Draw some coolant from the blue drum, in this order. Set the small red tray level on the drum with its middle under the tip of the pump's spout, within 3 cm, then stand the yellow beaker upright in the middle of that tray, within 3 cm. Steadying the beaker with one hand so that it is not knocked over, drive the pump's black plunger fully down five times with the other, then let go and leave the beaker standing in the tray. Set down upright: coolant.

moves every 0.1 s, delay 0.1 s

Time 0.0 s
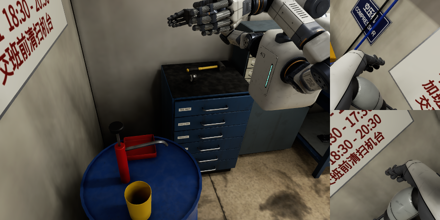C537 R519573512439526425422497563096t515488623i521606624m504606625r487607622l472604602e594609574 L521535397403516516516501599096t515512623i521394624m504394625r487393622l472396602e600562364

hold
R500502500 L500502500
R500507500e500507500 L500507500e500507500
R500513500e500513500 L500514500e500514500
R500519500e500519500 L500519500e500519500
R500524500e500524499 L500523500e500522499
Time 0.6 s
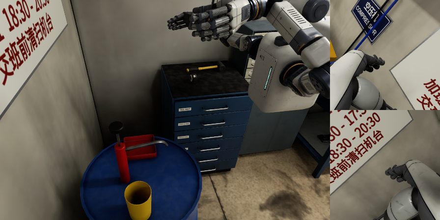C537 R519577512439526425422497563096t515488623i521606624m504606625r487607622l472604602e595612574 L521540397403516516516501599096t515512623i521394624m504394625r487393622l472396602e600565363

R500525500e501526499 L500525500e500523499
R500522500e500522500 L500522500e500521499
R500520500e500520500 L500520500e500520500
R500520500e500519500 L500520500e500520500
R500520500e500520500 L500520500e500520500
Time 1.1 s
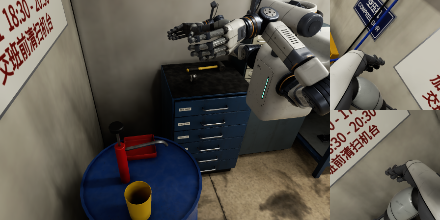C537 R519590512439526425422498563096t515488623i521606624m504606625r487607622l472604602e595625574 L521553397403516516516501599096t515512623i521394624m504394625r487393622l472396602e600577363

R500519500e500520500 L500520500e500520500
R500520500e500520500 L500520500e500520500
R500519500e500519500 L500519500e500519500
R500518500e500517500 L500517500e500518500
R500518500e500517500 L500517500e500518501
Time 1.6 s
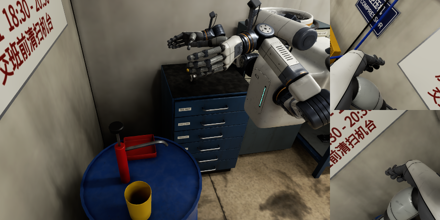C537 R519601512439526425422497563096t515488623i521606624m504606625r487607622l472604602e595636574 L521563397403516516516501599096t515512623i521394624m504394625r487393622l472396602e600588363

R500520500e500520500 L500520500e500520500
R500518500e500519500 L500519500e500519500
R500514500e499514501 L500514500e500517501
R500508500e499507502 L500508500e500511502
hold
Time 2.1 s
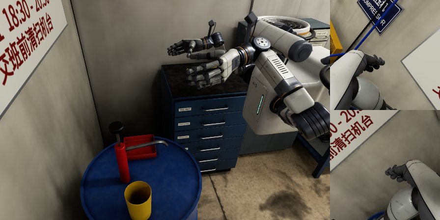C537 R519610512439526425422498563096t515488623i521606624m504606625r487607622l472604602e595645574 L521573397403516516516501599096t515512623i521394624m504394625r487393622l472396602e600598363

hold
hold
hold
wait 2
R499501497497498499500 L500500500
R499503493493496497500
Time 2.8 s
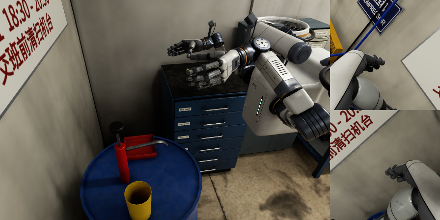C537 R519610512439526425422497563096t515488623i521606624m504606625r487607622l472604602e595646574 L521573397403516516516501599096t515512623i521394624m504394625r487393622l472396602e600599364

R498505488488494496500
R497506484482491494500
R498506480476489491500
R498505478470487489500
R498503477465486487500e495517494
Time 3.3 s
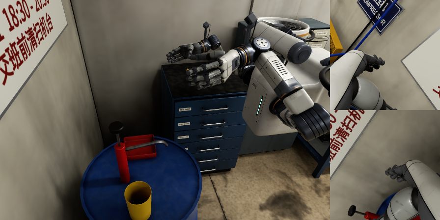C537 R518612504452509413415522548096t515488623i521606624m504606625r487607622l472604602e594648574 L521573397403516516516501599096t515512623i521394624m504394625r487393622l472396602e600599364

R498501477460485483500e493519493
R497499480455484480500e495518493
R494496484451484477500e494517492
R490495490447485473500e494518491
R484498497444485470500e494519490
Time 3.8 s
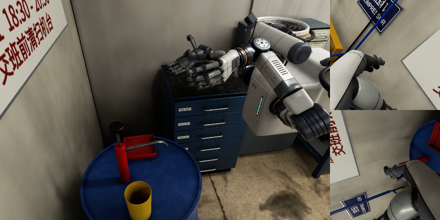C537 R517610493471451418428567485096t515488623i521606624m504606625r487607622l472604602e591658570 L521573397403516516516501599096t515512623i521394624m504394625r487393622l472396602e600600364

R477504503442486467500e493520488
R471512507441487464500e492520487
R466523509441488461500e492519486
R461537510441490459500
R461551506444493458500
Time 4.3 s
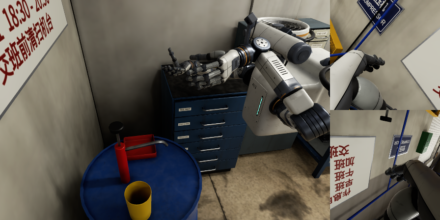C537 R504612496441422479478541411096t515488623i521606624m504606625r487607622l472604602e587668563 L521573397403516516516501599096t515512623i521394624m504394625r487393622l472396602e600600364

R464565500446495457500e491513486
R471575494449498457500e491512485
R480582487453501458500e491512484
R489586481458503459500e491511484
R499583476463505461500e491510484
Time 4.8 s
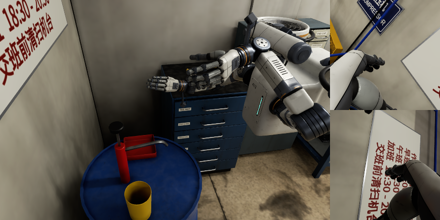C537 R484648498402496521483453413096t515488623i521606624m504606625r487607622l472604602e582677554 L521573397403516516516501599096t515512623i521394624m504394625r487393622l472396602e600599364

R507573471466506465500e489510482
R511555467468507470500e488509480
R511538467472508476500e487507480
R512528469477507481500e488505481
R511522473482506485500e490504484
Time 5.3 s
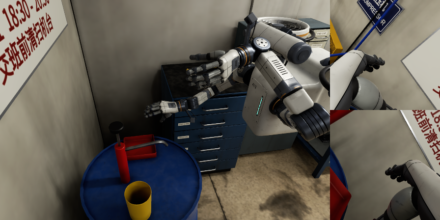C537 R488691480430571505433436463096t515488623i521606624m504606625r487607622l472604602e576683543 L521573397403516516516501599096t515512623i521394624m504394625r487393622l472396602e600599364

R510516477486505488500e492503486
R509512483490504491500e494502489
R507509488493503493500e496501493
R503504494496502496500e497500496
R501501498
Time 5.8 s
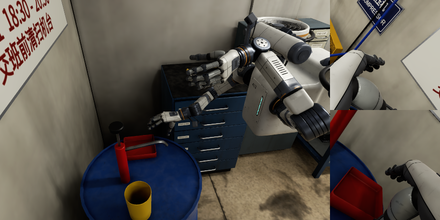C537 R493700469446584493418445484096t515488623i521606624m504606625r487607622l472604602e573684536 L521573397403516516516501599096t515512623i521394624m504394625r487393622l472396602e600599364

hold
hold
hold
R495507499t500511501i500489501m500488500r500488500l500491504
R491514499
R489518498t500513501i500487501m500488500r500489500l500493504
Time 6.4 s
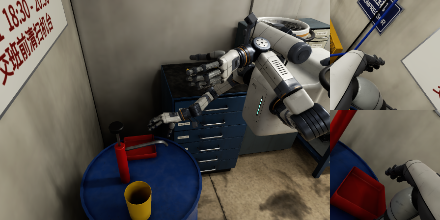C537 R493702468448585491416447486096t515490624i521603625m504604625r488604622l472603603e572685535 L521573397403516516516501599096t515512623i521394624m504394625r487393622l472396602e600599364

R489518498t500512500i500489500m500488500r500489500l501494503
R491518498t500513500i500488500m500488500r500488500l501483503
R493518499t500512500i500490500m500488500r500488500l501482502
R496517499t500511500i500489500m500488500r500488500l500488501
R498515499t500510500i500488500m500488500r500488500l500490500
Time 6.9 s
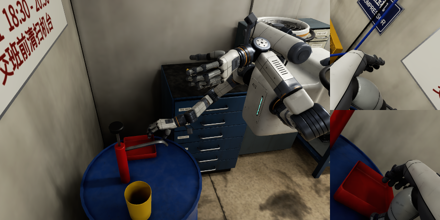C537 R488711467448585492416447486061t515509624i521584626m504585625r488586622l473585610e573687531 L521573397403516516516501599096t515512623i521394624m504394625r487393622l472396602e600599364

R499514500t500509500i500488500m500488500r500488500l500495500
R499513501t500509500i500494500m500495500r500495500
R500511500t500503500i500496500m500496500r500496500l500497500e500501499
R500510499t500503500
R500506500t500502499i500497499l500498500
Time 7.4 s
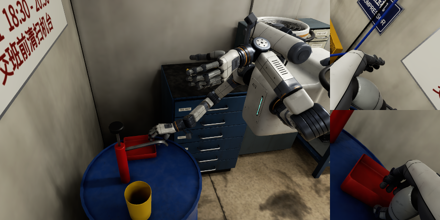C537 R487720467448585491416447486032t515523625i521570626m504570625r488571622l473573609e574688529 L521573397403516516516501599096t515512623i521394624m504394625r487393622l472396602e600600364

Rt500507499i500495499m500497499
Rt500499501i500500499m500499500
Ri500502500
Rt499501501i500497501m500496501r500495500l500495500
R499502500t500503501i500497501m500495500
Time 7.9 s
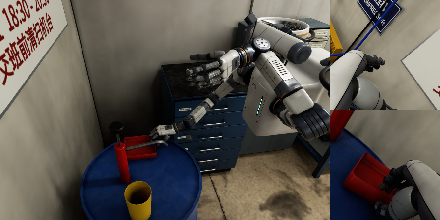C537 R487721467448585491416447486023t515529624i521566625m504567625r488569622l473571609e574688529 L521573397403516516516501599096t515512623i521394624m504394625r487393622l472396602e600600364

R499503500t500504500i500496500m500494500r500494500l500495500
Rt500504500i500494500m500494500r500494500l500495500
Rt499504500i500494500m500495500r500495500l500495500
R500501501m500494500r500494500l500495500
Rt499503500i500494499m500494499r500494500l500495500
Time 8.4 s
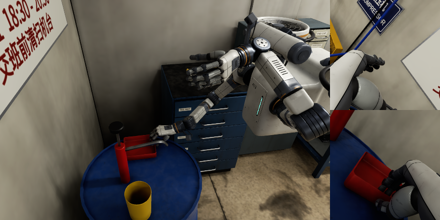C537 R487722467448585491416447486010t516535624i521561626m504559626r488561622l472563609e574689529 L521573397403516516516501599096t515512623i521394624m504394625r487393622l472396602e600600364

Rt500504500i500494500m500494500r500494500l500495500
Rt500504500m500494500r500494500l500495500
Rt500499500i500495500m500500499r500500499l500495500
Rt500507497i500496498m500498498r500497499l500494500
Rt502518493i499492496m500496497r501496498
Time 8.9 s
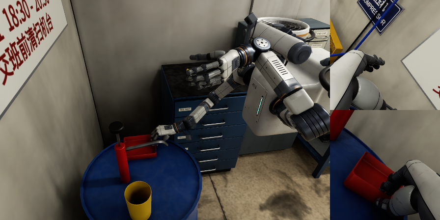C537 R487722467447585491416447486003t515537625i521555626m504553626r487555623l472555609e574688529 L521573397403516516516501599096t515512623i521394624m504394625r487393622l472396602e600600364

Rt503528488i499487494m500493497
Rt503528487i499487494m501493497r501496498l501497499
Rm501493497
Rt503526488i498486493m501492496r500496498l501497499
R500498500
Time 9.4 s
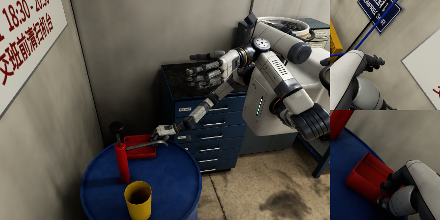C537 R487722467448585492416447486000t516540624i522554625m504553625r488554622l472552610e574688529 L521573397403516516516501599096t515512623i521394624m504394625r487393622l472396602e600600364

R500492499i499485493
R500486500
R499482500
R500483500
R500489500
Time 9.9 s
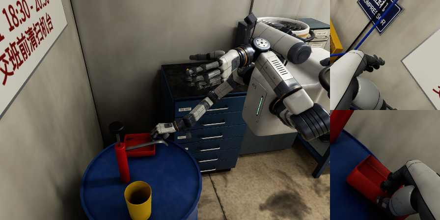C537 R487718467448585492416448486000t516540624i522555625m504553625r487553621l473550609e573687530 L521573397403516516516501599096t515512623i521394624m504394625r487393622l472396602e600600364

hold
hold
hold
R507499493500497501500t501525488i498484493l499500500
R515499485500494501500
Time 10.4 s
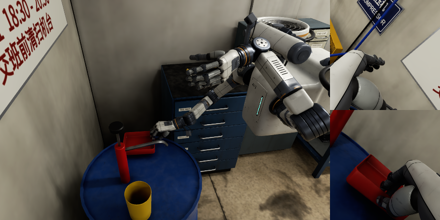C537 R487715467448585492416447486000t517540624i522555625m504553625r487553621l473550609e573687530 L521573397403516516516501599096t515512623i521394624m504394625r487393622l472396602e600600364

R523499477501490501500
R528499471501488502500e503501501
R531499468501486502500e503501500
R532499468501486501500e503502498
R532499468501486501500
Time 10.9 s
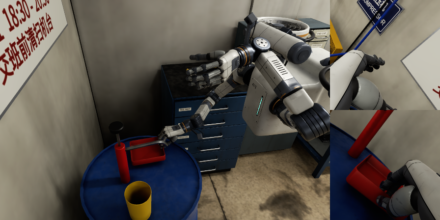C537 R500715454449585483421447470000t517540624i523555625m504553625r487553621l472550609e575688531 L521573397403516516516501599096t515512623i521394624m504394625r487393622l472396602e600599364

R530499469501486501500t500525489l501500500
R528500471501487501500
R526501473500489501500
R521507479500491500500
R515513485500493500500
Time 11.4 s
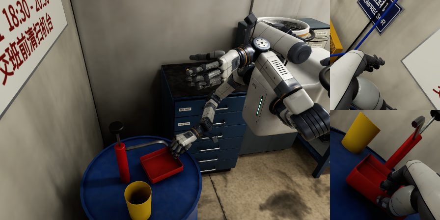C537 R517715437454585473431447450000t516540624i523555625m504553625r487553621l473550609e576690528 L521573397403516516516501599096t515512623i521394624m504394625r487393622l472396602e600599364

R508516492
R503514497500499501500
R501508500
hold
R500500500
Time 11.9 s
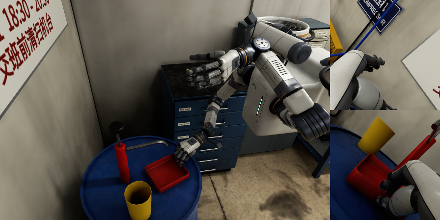C537 R521722433456585471435448445000t516540624i523554625m504553625r487553621l473550609e578692525 L521573397403516516516501599096t515512623i521394624m504394625r487393622l472396602e600599364

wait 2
Rt499524488i497483492 L499501501
L497502502502501500500
L495505504504503500500
L492507506506504500500
L489509509508505500500
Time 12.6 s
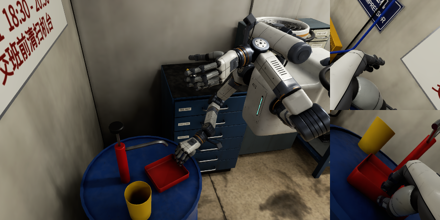C537 R521722433456585471435447446000t515540623i520555625m504553625r487553621l473550609e578692525 L520573398403516517517499598096t515512623i521394624m504394625r487393622l472396602e599600364

L487512511510507499500
L486514513512508499500
L484516514515508499500e489512499
L483519516517509498500e486515500
Rt500524489i500483493r501498499l499499500 L482521518520509498500
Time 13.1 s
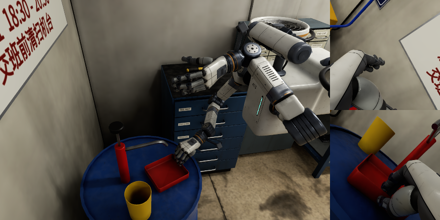C537 R521722433456585471435447446000t515540623i520555625m504553625r487553621l473550609e578692525 L513581405406511534530477593096t515512623i521394624m504394625r487393622l472396602e595604363

L482522519523510497500
L483523520525510496500
L484525520527509495500e488521499
L484527520530508494500e486525500
L485527519532508493500e489525500
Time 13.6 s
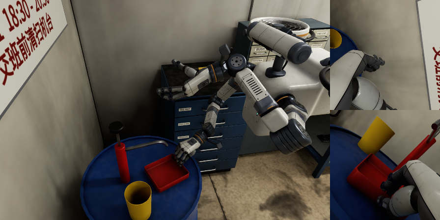C537 R521722433456585471435447446000t515540623i521554625m504553625r488553621l472550609e578692525 L503593416415496552543438566096t515512623i521394624m504394625r487393622l472396602e588614363

L486527518535507491500e491526500
L487527516537506489500e492530500
L488527514539505488500e494531500
L491526513542504486500e497530499
L494525513546504483500e500531500
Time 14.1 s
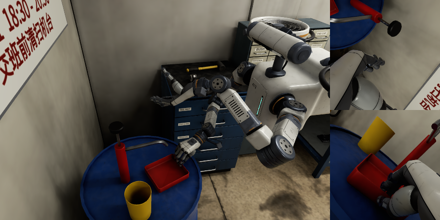C537 R521722433456585471435447446000t515540623i521554625m504553625r488553621l472550609e578692525 L496605425419476553535407512096t515512623i521394624m504394625r487393622l472396602e583629363

L498523514550504479500e500534502
L502520513554505476500e503533502
Ri498483492r500499500l501500500 L503517510558505473500
L502514502560504471500
L501513494560503470500
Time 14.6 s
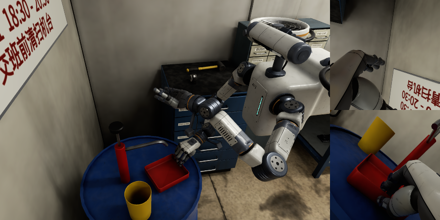C537 R521722433456585471435448446000t515540623i520554625m504553625r488554621l472550609e578692525 L494618431409469527496442418096t515512623i521394624m504394625r487393622l472396602e584647364

L499513486559502470500
L497514480558501470500
L495517473558500471500
L494519467557499472500
L494523462557498473500
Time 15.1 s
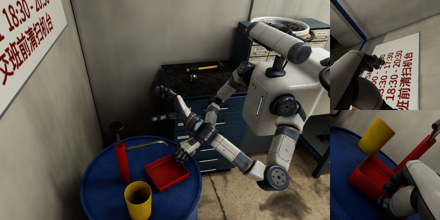C537 R521722433456585471435448445000t514540623i516554625m504553625r488554622l472550609e578692525 L493628421401504512492556418096t515512623i521394624m504394625r487393622l472396602e592663365

Rt502523490i503483492r500498499l501499499 L496527458557496475500
L498531457555495477500e522520505
L500535456554494479500e522516504
L502538456552492481500e522513503
L504541458548491483500e521511503
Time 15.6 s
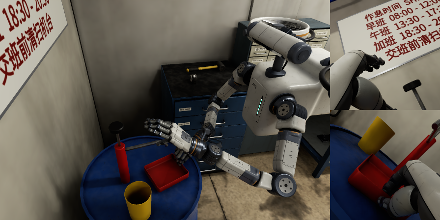C537 R521722433456585471435448445000t514540623i516554625m504553625r487553621l472550609e578692525 L491645398407528526531594512096t515512623i521394624m504394625r487393622l472396602e604675368

L507542461543490486500e520510503
L510542464539489487500e519509503
Ri503482492l500499500 L512541468535489489500e517507503
L513538472531489490500e516505502
L513534476526489491500e513503502
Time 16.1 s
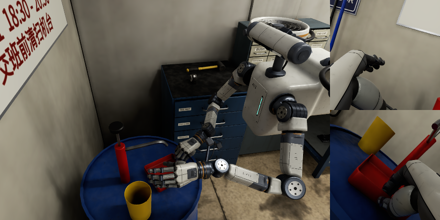C537 R521722433456585471435448446000t514540623i517554625m504553625r487553621l471550609e578692525 L496668377409526532541544580096t515512623i521394624m504394625r487393622l472396602e615681370

L513530481521490493500e511503502
Ri500483492r500499500l499500500 L511525485517492495500e510502501
L509519489513494496500
L507513492509495496500
L504507496505497498500
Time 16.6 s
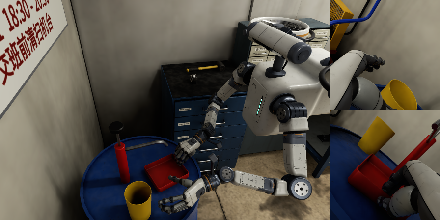C537 R521722433456585471435448446000t514540623i517554625m504553625r487553622l471550609e578692525 L503683367407525527529505596096t515512623i521394624m504394625r487393622l472396602e621682371

Ri503482492r500498499l501500500 L501502499
hold
L500500500
hold
L500501500
L499506500
L497513499
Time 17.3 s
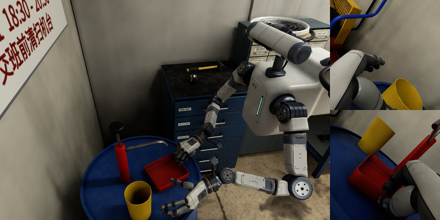C537 R521722433456585471435448446000t514540623i517554625m504553625r487553622l471550609e578692525 L504685366407526525526500597096t515512623i521394624m504394625r487393622l472396602e622683372

L496520498
L496523498
L497521499
L497516499
Rl499499500 L498508500
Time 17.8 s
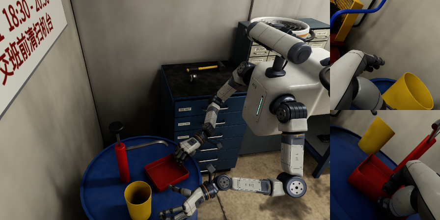C537 R521722433456585471435448446000t514540623i517554625m504553625r487553622l471550609e578692525 L502696365407526525526500596096t515512623i521394624m504394625r487393622l472396602e621687377

L500502500
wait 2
L500500500
Lt500503499i500496498m500498499
Lt500511495i500486493m500492496r500495498l500498499
Lt500518489i500481488m500485491r500489494l499493495
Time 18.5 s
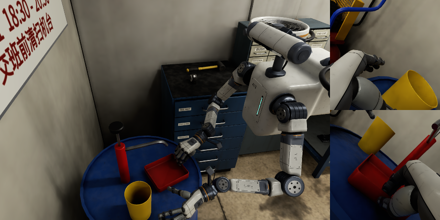C537 R521722433456585471435448445000t514540623i517554625m504553625r487553622l470550609e578692525 L502698365407526525526500597096t515513623i521394624m504393625r487393622l472396602e620688379

Lt504521485i500480486m500484489r500480487l498485488
Lt500514488i500486487m500484487r500484488l498483485
Lt501508493m500489491r500491492l499488488
Lt496503497r500494494
Lt499501499l499496495
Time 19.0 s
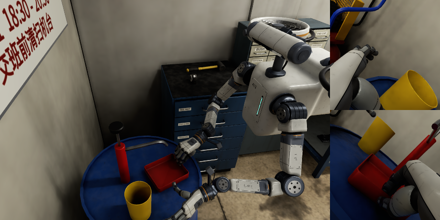C537 R521722433456585471435448445000t514540623i517554625m504553625r487553622l470550609e578692525 L502698365407526525526500597096t516536607i521371608m504371609r487374608l470379588e620688379

Rt501517493i502485494m500495497r500499500 L499500500t499496503i500504504m500504503r500501501l500499499
R500499500t500506498i501495498m500498499r500499500 L492502502t500497502i500501501m500502501e492499499
Rt500499500i500501500m500501500r500501500l500501500 L484504505t500490506i500505503m500504502
Rt500497500i499503500m500503500r500503500l500503500 L477506506t500498502i500502501m500501500
R500497500t500495500i499505500m500505500r500507500l501504500 L472507507t500491506i500506504m500503502
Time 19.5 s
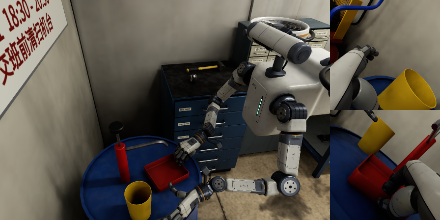C537 R521722433456585471435447446002t514538624i518556625m504554625r487554622l471550609e578692525 L497699366407526525526500596096t515530611i521374610m504373611r487374608l470378588e617689379

R501491501t500486500i500513500m500514500r501511500l499519500 L471507508t500503499i500500501m500501501
R501483502500500499500t501487500r501509499l500516500e491493506 L472506508t500497502i500501501
R502476502t501492500i502508500m500508500r500509500l501514500e488491507 L473506508t500505498i500498499m500498500
R503472503i503502500m500503500l501507500 L474506507m500500501
R503474502i503500500m500501500l501504500 L478505506
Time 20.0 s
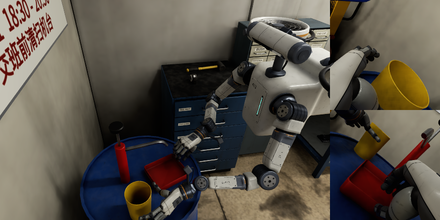C537 R522714433456585471434448446028t515525624i518568625m504567625r488566621l471568609e575689527 L481703370407526526527500596096t515529613i521376611m504374612r487374609l470378588e601690387

R502479502t500500501l501502500 L484504505
R501489501 L492502503
R500496500 Lt500500499
L500500499
hold
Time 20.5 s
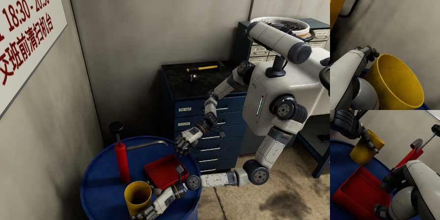C537 R523706434457585471434448446028t515525625i521568625m504568625r487568622l473571609e573688528 L475704372407526525526500596096t515532611i521375611m504375613r487374609l470378588e593689393

R499499500 Lt500496503i500505505m500506505r500506505l501506506
R494493502 L499500500t500490508i500511509m500512509r500512509l501511510
R487485504 L499500501t500488508i500512509m500512509r500512509l501511510
R480475506500501499500 L499500501i500515509m500513508r500512508l501511508
R474468507500502499500 Lt500495502i500515507m500513505r500513505l501510507
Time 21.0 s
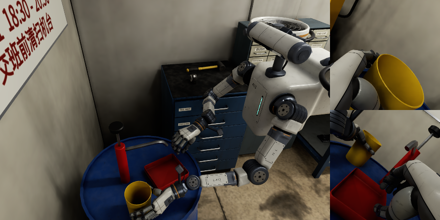C537 R519702435457585471434448446028t515525625i521568625m504568625r487568622l473571609e570686529 L475704372407526525526500596096t515522618i521386620m504386621r487385617l472389597e593689393

R470464507500502499500e475477501 Lt500497502i500515505m500513503r500513503l500509506
R468461507500502499500 Lt500496502i500509502m500512501r500512501l500508505
R467461505500502499500 Lt500495502i500501500m500504500l500506503
R467462503500502499500 Lt500500499i500498500m500498500
R466462502500502499500 Lt500498499i500502501m500497500
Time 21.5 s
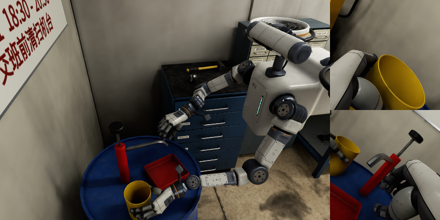C537 R501681438458586473431450448028t515525625i521568625m504568625r487568622l473571609e557674528 L475704372407526525526500596096t515516621i521399625m504401625r488402621l472402606e592689393

R466462501499501499500 Lt500493501i500511501m500505500r500504500l500503501
R466461500499502499500 Lt500489503
R466462500500502499500 Lr500505500l500503502
R466462499500502499500 Lm500502500
R466463499500502499500 Li500507501r500503501
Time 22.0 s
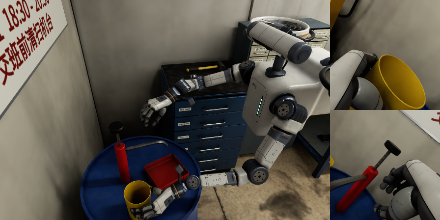C537 R482660438459587474428452451028t515525625i521568625m504568625r487568622l473571609e547659521 L475704372407526525526500596095t515512622i521403625m504403625r488405621l472405607e592689393

R469465500500502499500 Lt499494501m500503500
R472467500500502499500 L500499500t498495501i500508501
R478474500 L500493500
R484483500500501500500 L500487500r500502500
R492492501 L500481500e502494486
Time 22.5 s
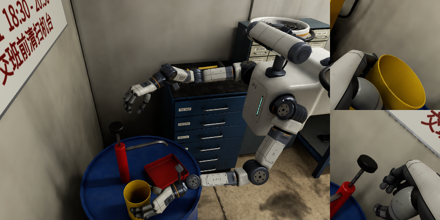C537 R468643438461589475425454453028t515525625i521568625m504568625r487569622l473571609e541643510 L475702372407526525526500596095t515512622i521403625m504402625r487405622l472406607e593688392

L500479500e501493484
L500481499
L500486500
R500500500 L500492500
L500497500
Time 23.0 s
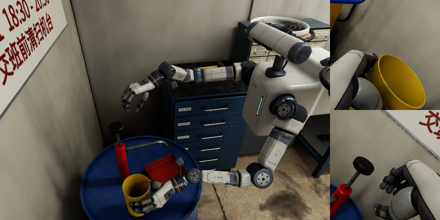C537 R466642438460588475425453453028t515525625i521568625m504568625r487569622l473571609e541641509 L475693372407526525526500597095t515512622i521403625m504402625r487405621l472406607e593686386

Lt498496501
hold
Ri500501500
Rt515507500i501511501m500505502r500501500
Rt540525492i503536498m500521505r500512502l498504500
Rt551544477i504559485m500551499r498534501l494518498
Rt537558461i505558475m500574479r496560488l490536489
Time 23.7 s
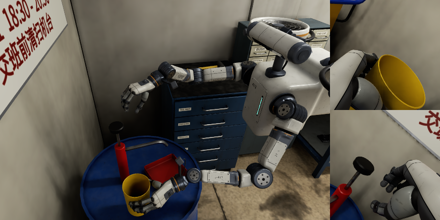C537 R466642438460588475425453453030t522528625i521574626m504571627r487569622l473571609e541641509 L475693372407526525526500596096t514513622i521403625m504402625r487405621l472406607e593685386

Rt504559455i503537478m501562473r496557480l490543480
Rt491539469i502516487r498537480l494531481
Rt491518485i501508492m501512489r499515488l498514489
Rt492505498i501505494r499509491l499506494
Rt495502499m500501498r499507493l499504495 L501500501
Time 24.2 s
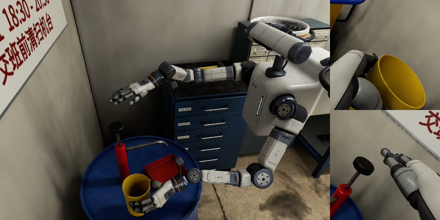C537 R466642438460588475425453453029t561601575i526640601m505652604r483638604l461619590e541641509 L475693372407526525526500596096t514513622i521403625m504402625r487405621l472406607e593685386

Rr500505495 L505500508500503500500t500495501i500509502m500503501
L510500517500505500500
L517500525500508500500
L521500532500510500500
L523500536500511500500
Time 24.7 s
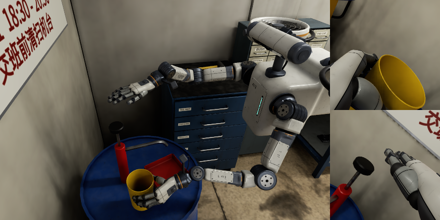C537 R466642438460588475425453453029t555604574i527643597m505653602r482645597l460623585e541641509 L478693378408526530531500595095t515513622i521402626m504402626r487405621l472406607e598687384

Rt500501500 L524500538500512500500e521501489
Re500497503 L524500538500513500500e519499489
L523500538500513500500e517499492
L523500538500512500500e515499494
R500500498t500499500 L523501536500511500500e513499494
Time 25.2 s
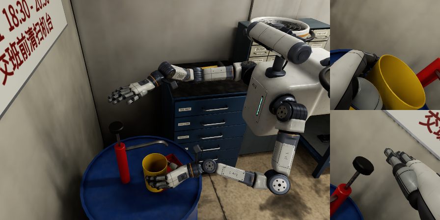C537 R466642438460588476425453453029t556604574i527643597m505653602r483645597l460623585e541641510 L492693401418526551553500585095t515513622i521402626m504402626r487405621l472406607e610688380

R499502490 L521500532500510500500
R498505480t500500501 L518501529500510500500
R498509471 L513506522501508500500
R497513466 L508511514501505500500
R497518467 L504515507
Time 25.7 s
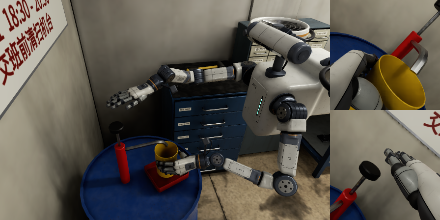C537 R466644430460588475425453453029t556604574i527643597m505653602r483645597l460623585e541640503 L503694418429526565568500574095t515513622i521402626m504402626r487405621l472406607e615688379

R498521472e504500478 L501516502
R499521479e502498484 L500516500
R499516486e502497492 L500514499
R500510493 L500509500
hold
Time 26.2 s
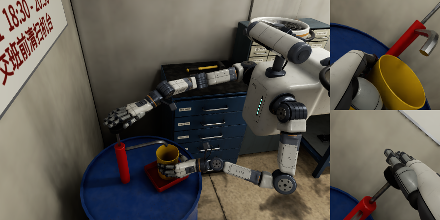C537 R465654417460588475425453453029t555604575i527643597m505653602r483645597l460623585e543639492 L504702420430526567569500572095t515513622i521402626m504402626r487405621l472406607e618691383

hold
hold
Lt499497500i500508501
L499500501t499498500i500507501r501502500
Lt499499500i500506501m500502500
Lt499500500i500504501m500501500
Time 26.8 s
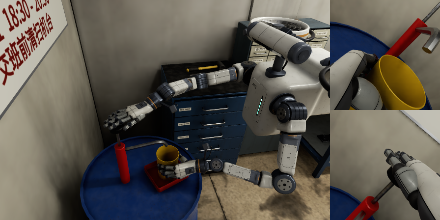C537 R465655416460588475425453453029t555604575i527643597m505653602r483645597l460623585e543639491 L504703420430526567569500572095t515514622i521403626m504403626r488406621l472406607e618692384

hold
hold
R500506500 Lt500500499i499503500m500500499r500501500
R500512500
R500514500e500504504 Li500502500
R500513500e499500504 Lt500498501r499501500l500501500
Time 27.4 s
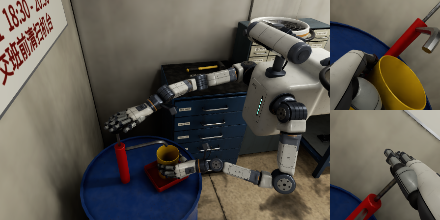C537 R465657416460588475425453453029t555604575i527643597m505653602r483645597l460623585e543641492 L504703420430526567569500572096t515516620i521404626m504403625r488406621l472406607e618692384

R500511500
R500512500
R499514500m500499502r500497503
R500515500i499499502r500497504
R500516500r500496505
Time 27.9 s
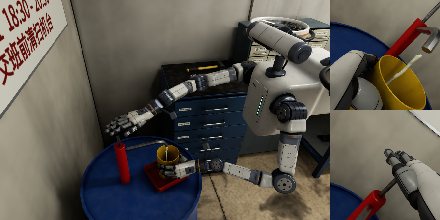C537 R465663416459588475426452454031t555604575i527644596m504655600r482647594l460623585e543642493 L504703421430526567569500572096t515515621i521404626m504403625r487407621l472407607e618692384

R500516501
R500517501i500498502m500497503
R500518501i500497503m500497504r501495505
R500518501r501495506
R500520501i500497504m500496505r501494507
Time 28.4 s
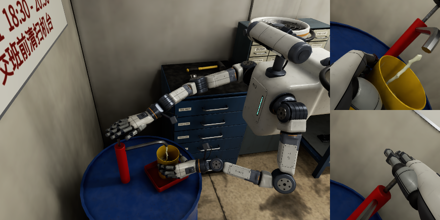C537 R465668416458587474426451454031t555604575i527645595m504655600r482647594l460623585e543645493 L504703421430526567569500572096t515515621i521404626m504403625r487407621l472407607e618692384

R500522501m500497503
R500523501i500497504m500497504r501493508
R500523501m501496505
R501523501i500495505m501495506r502492509e501503498
R501520501m501496505
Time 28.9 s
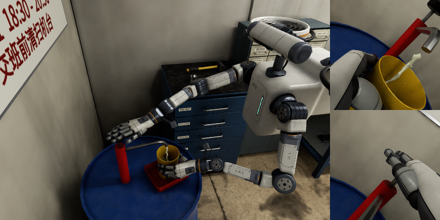C537 R464673416457586473427450454032t555604575i527645595m504656599r482647595l460623585e544648493 L504703421430526567569500572096t515515621i521404626m504403625r487407621l472407607e618692384

Rr502491510
Ri500496505m501495505r502490511 L499501499
Ri500495506
Rm501494506r503489512
Rm501493508r503488512
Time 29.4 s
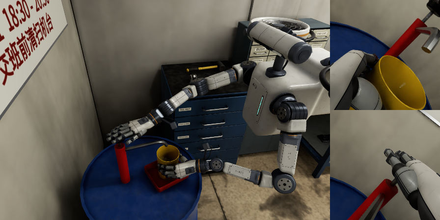C537 R464674416456586473427449454031t555604575i527645595m504655600r482647594l460623585e544648493 L504703421430526567569500572096t515515621i521404626m504403625r487407621l472407607e618692384

Ri500494507m501493507r503488513
R501518502m501493507r503487513
R501521502m501493507
R502523502m501493508r503487513
R502523502i499494507r503487514
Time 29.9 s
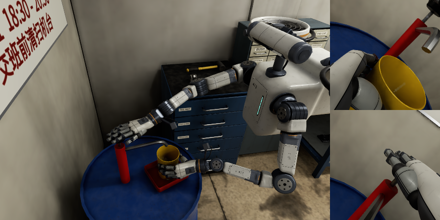C537 R464674416456585473428448454030t555604575i527645595m504653601r482647595l460623585e544648493 L504703421430526567569500572096t515515621i521404626m504403625r487406621l472407607e618692384

hold
Ri499493508r504485515
Ri499492509r504485515
hold
R502521502m501492509r504484515
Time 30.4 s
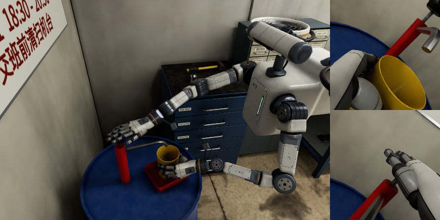C537 R464674416455585472428447454031t555604575i527645595m504654601r482647595l460623585e544649493 L504703421430526567569500572096t515515621i521404626m504403625r487406621l472407607e618692384

R502512502i500492509r504484516
R502498502i500491509m501492509r504483516
R501484502
R502473501i499494505
R502475501i498497503m500495505
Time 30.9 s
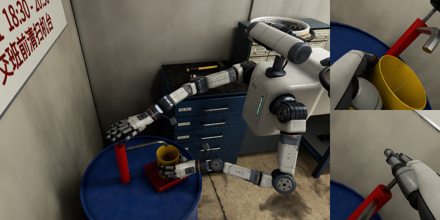C537 R464667416458587474426450454024t555604575i527637603m505649607r483641602l460623585e543645493 L504703420430526567569500572096t515515621i521404626m504403625r487407621l472407607e618692384

R502483501i498499501
R502498500i499501500m499497502
R502513500i500505496m499499500
R502522500i501507493m499500499r503492507
R501524500m499501499r503493506
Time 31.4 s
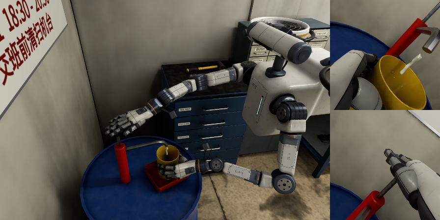C537 R464662416459588475426452453024t555604575i526639602m505647609r483639603l460623585e543641493 L504703420430526567569500572096t515515621i521404626m504403625r487407621l472407607e618692384

R501524500i501503496m499502498r503494506
R502525500m498502498r503494506e501508501
R501527500i500501499m498503497r503494506
R501527501m499502498r503493507
R501529501m499501499r503493507
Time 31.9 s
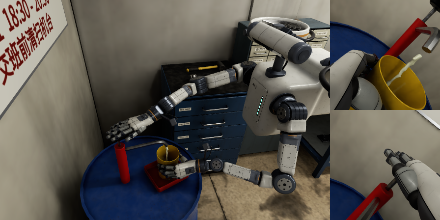C537 R464670416457587474427450454030t556604575i527644596m504653602r482646597l460623585e543646493 L504703421430526567569500572096t515515621i521404626m504403625r487407621l472407607e618692384

R500531501
R501526501
R501521501i500496505r503489512
R501509501m500497504
R501495501i500494507
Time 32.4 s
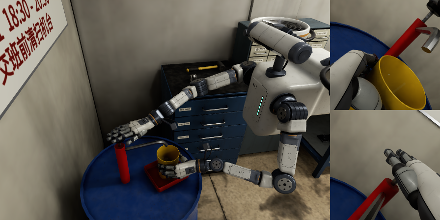C537 R464674416456585473428448454033t556604575i527648591m504657597r482649592l460623585e544649493 L504703421430526567569500572096t515515621i521404626m504403625r487407621l472407607e618692384

R500480501i500494507m500496505r503487514
R501472501i499495506m500496505r503486513
R501474500m500496505r503487512
R501482500m500499501
R501498500i500501499m500501499r502489510
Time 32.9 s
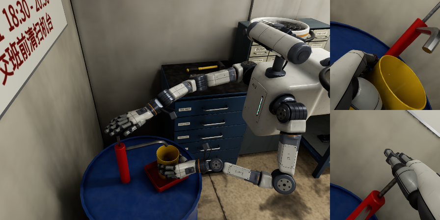C537 R464661416459587475426452454027t556604575i526641600m504652604r483641600l460623585e543642493 L504703420430526567569500572096t515515621i521404626m504403625r487407621l472407607e618692384

R501513500i500502497m500502498r502490509
R502521500i500503497r502491508
R502523500r502492508e501508502
R501524500r502492508
R501525500r502492508
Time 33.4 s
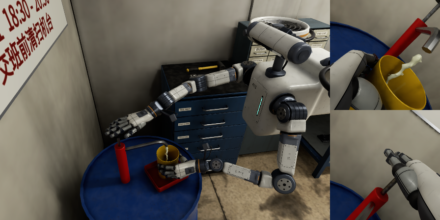C537 R464666416458587475426451453030t556604575i526644597m504654602r483644599l460623585e543643493 L504703420430526567569500572096t515515621i521404626m504403625r487407621l472407607e618692384

R501527500i500500499r502492508
R501528500
R501529500i501500499m501499501
R501530501i501498502
R501526501i501498502m501497503r502489512
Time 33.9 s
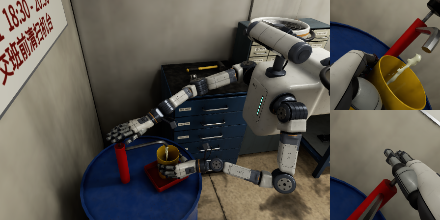C537 R464674416457586474427449454032t556604575i527646594m504656598r482647594l460623585e544648493 L504703421430526567569500572096t515515621i521404626m504403625r487407621l472407607e618692384

R501521501i501498502r502488513
R501509501i501497503
R501495501i501496505r502487515
R501480501m501496505r502486515
R501472501i500498504m501496505r502485515
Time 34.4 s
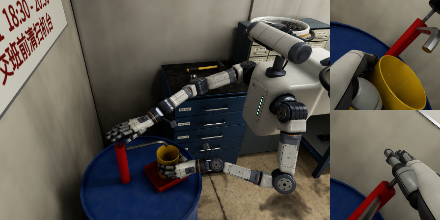C537 R464672416456586474427449454031t556604575i527645594m504656599r482647594l460623585e544648493 L504703421430526567569500572096t515515621i521404626m504403625r487407621l472407607e618692384

R501474500i499498504m500496505
R501482500i499500501m500499501
R501498500i499500500m499501499
R501513500i500501499e500502500
R501521500i500500499r501492507e500505501
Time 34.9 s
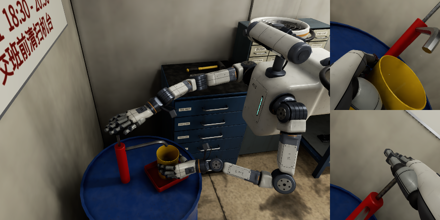C537 R464661416459588475426452453028t556604575i527642599m505652603r483641602l460623585e543641493 L504703420430526567569500572096t515515621i521404626m504403625r487407621l472407607e618692384

R501523500i500502497m500501499r502493507
R501525500i500501498r502494506
R501526500
R501526501r502492508
R501527501m500499501
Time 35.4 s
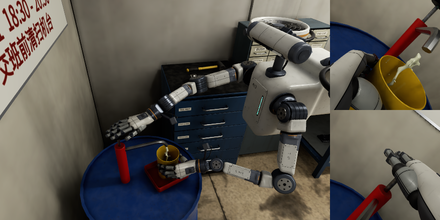C537 R464669416458587474427450454030t556604575i527644596m504654601r482646596l460623585e543644493 L504703420430526567569500572096t515515621i521404626m504403625r487407621l472407607e618692384

R501529500i500499501
R501531500r502489511
R501526501i500498503m500497503r503488512
Ri500498503m501496505r503487514
Rr503487514
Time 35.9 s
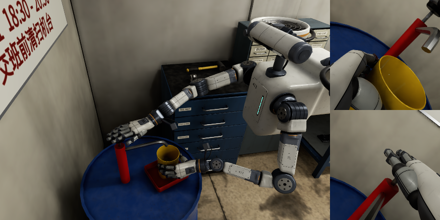C537 R464675416456585473428448454033t556604575i527648591m504657597r481649592l460623585e544649493 L504703421430526567569500572096t515515621i521404626m504403625r487407621l472407607e618692384

Ri500495506m501496505r503485517
Ri500495507m501495507r504484517
Ri501494507m501494507
Ri501494508m501493508
R501516501i500492510m501491510r504483518
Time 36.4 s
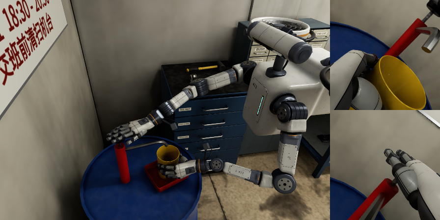C537 R464674416455585473428448454033t556604575i527647593m504657598r482648593l460623585e544649493 L504703421430526567569500572096t515515621i521404626m504403625r487407621l472407607e618692384

R501503501m501492509r504482518
R501489501r504481518
R501477501i500495505m501495506r504484514
R502473501i499495505r503485512
R502478501i499496504m500498502r503487511
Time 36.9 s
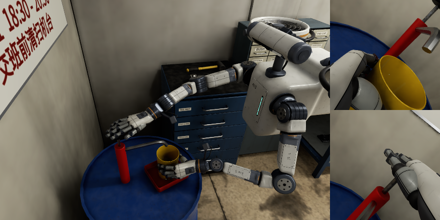C537 R464665416458587474426451454026t556604575i527640601m505649607r483641602l460623585e543644493 L504703420430526567569500572096t515515621i521404626m504403625r487407621l472407607e618692384

R502489500i500502497m499497503r503489509
R502506500i500505494m499502497r503491508
R502518500i500506494m499505494
R502523500i500504496m499506494r502492507
R502524500r502491508
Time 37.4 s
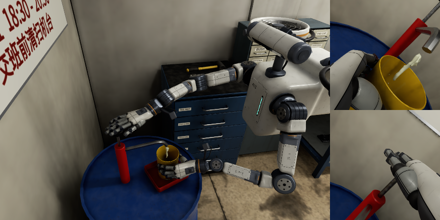C537 R464663416459588475426452453028t556604575i527643597m505651604r483641602l460623585e543642493 L504703420430526567569500572096t515515621i521404626m504403625r487407621l472407607e618692384

R501525500r502492508e501508500
R501526500m500500499r503492508
R501527500m500497503r503491508
R501529500m500498502r503492509
R501530500i500499501m500499501r503490510
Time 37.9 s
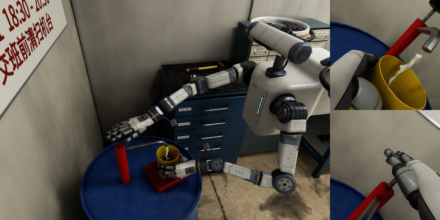C537 R464671416457587474427450454031t556604575i527645595m504654601r482646596l460623585e544646493 L504703421430526567569500572096t515515621i521404626m504403625r487407621l472407607e618692384

R501528501i500498502
R501524501r503489511
R501516501m501496505r503487513
R501502501i500495507m501496505r503486515
R501488501i500494507m501495506
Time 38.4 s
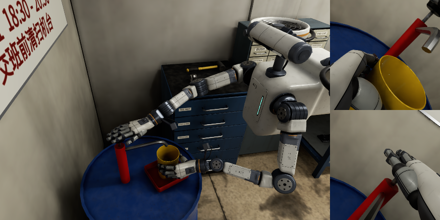C537 R464674416456586473427449454032t556604575i527646593m504656598r482648593l460623585e544649493 L504703421430526567569500572096t515515621i521404626m504403625r487407621l472407607e618692384

R501475501m501495506r503487513
R501473501i499496504r503486513
R501477500i499498503m500497503
R502486500i500501499m499499501r502488511
R502495500i500502498m499502498 Li499502500m500501500r501501500
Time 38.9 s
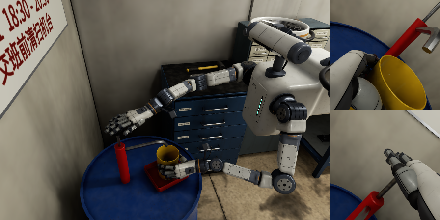C537 R464661416459588475426452454027t556604575i527641600m505651605r483641601l460623585e543641493 L504703420430526567569500572096t515515621i521404626m504403625r487407621l472407607e618692384

Ri500502497 Lt499498501
Ri500502498m500502498r501492507
Rm500501499r501493506
Rr501494505
R501497500r501495505 Lt500499500i500501500
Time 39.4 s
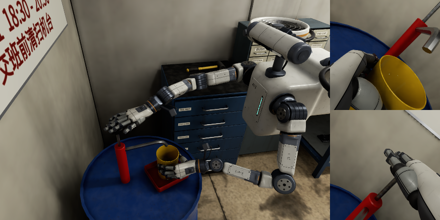C537 R464659416460588475425453453030t556604575i527644597m504653603r483640603l460623585e543640493 L504703420430526567569500572096t515515621i521404625m504403625r488407621l472407607e618692384

R501487500r501496504e500490501 Lt501500500i500501500r500501500
R503477505r501497503 Lt500503499i500498500m500498500r500498500l500498499
R504468512r501498502 Lt500505497i500495500m500495500r500495500
R505466523r499507493 Lt500508495i500487497m500483496r500487499l500491496
R508471534r499508492 Lt501515490i500475487m500474488r500473490l499473481
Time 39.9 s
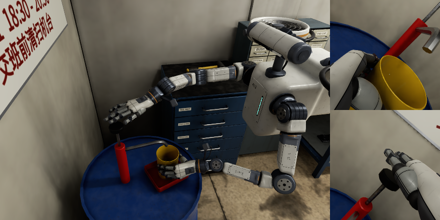C537 R465650419460588475425453453030t556604575i527644597m504653602r484636606l460623585e542635495 L504703420430526567569500572096t515518620i521401625m504402625r488405621l472406607e618692384

R510477541 L503499497t499515489i500474484m500475486r500472486l498474481
R510480543r499503496e501497543 L509497492t500511490l498481484
R509484537e503496537 L516496485i500490491m500491492l499493492
R507488527 L521495479t500502497i500496496m500495496r500494495l499496495
R504493516 L525493475
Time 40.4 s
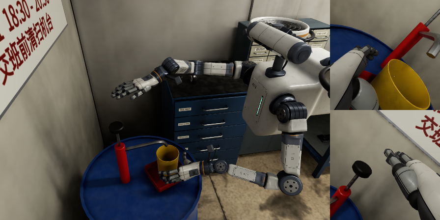C537 R471636441460588475425453454030t556604575i527644597m504653602r482644598l460623585e541632516 L509702416430526567569500572096t515536606i521372608m504372609r488373607l470378587e622690381

R502497507 L526491473
L528489471
L530486471
L530485471
L527486473
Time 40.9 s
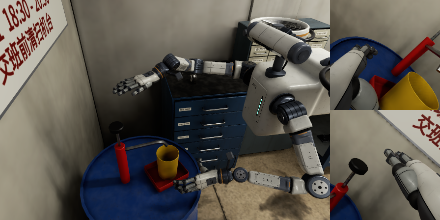C537 R471635444460588475425453453030t556604575i527644597m504653602r482644597l460623585e541632520 L525696400430526567569500572096t515536606i521370607m504369608r488370604l470376585e638679371

L523489477
L517492483
L510495490
L504498496
hold
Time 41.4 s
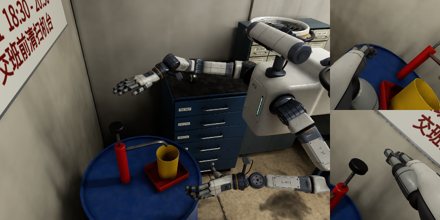C537 R471635444460588475425453453030t556604575i527644597m504653602r482644597l460623585e541632520 L535691391430526567569500572096t515536606i521370607m504369608r488370604l470376585e650669367

hold
hold
hold
hold
hold
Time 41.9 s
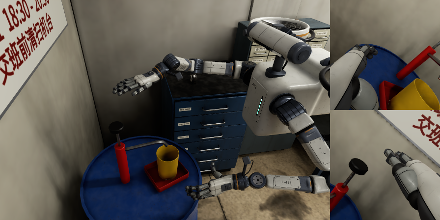C537 R471635444460588475425453453030t556604575i527644597m504653602r482644597l460623585e541632520 L535691391430526567569500572096t515536606i521370607m504369608r488370604l470376585e650669367

hold
hold
hold
hold
hold
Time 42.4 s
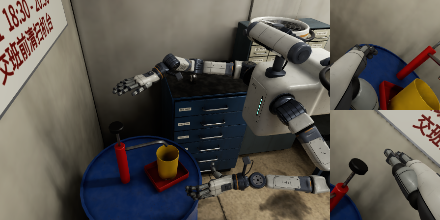C537 R471635444460588475425453453030t556604575i527644597m504653602r482644597l460623585e541632520 L535691391430526567569500572096t515536606i521370607m504369608r488370604l470376585e650669367

hold
hold
hold
hold
hold
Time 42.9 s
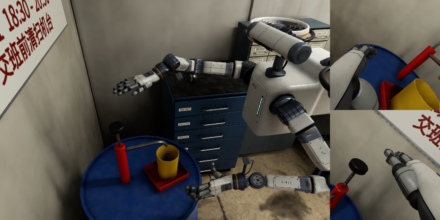C537 R471635444460588475425453453030t556604575i527644597m504653602r482644597l460623585e541632520 L535691391430526567569500572096t515536606i521370607m504369608r488370604l470376585e650669367

done
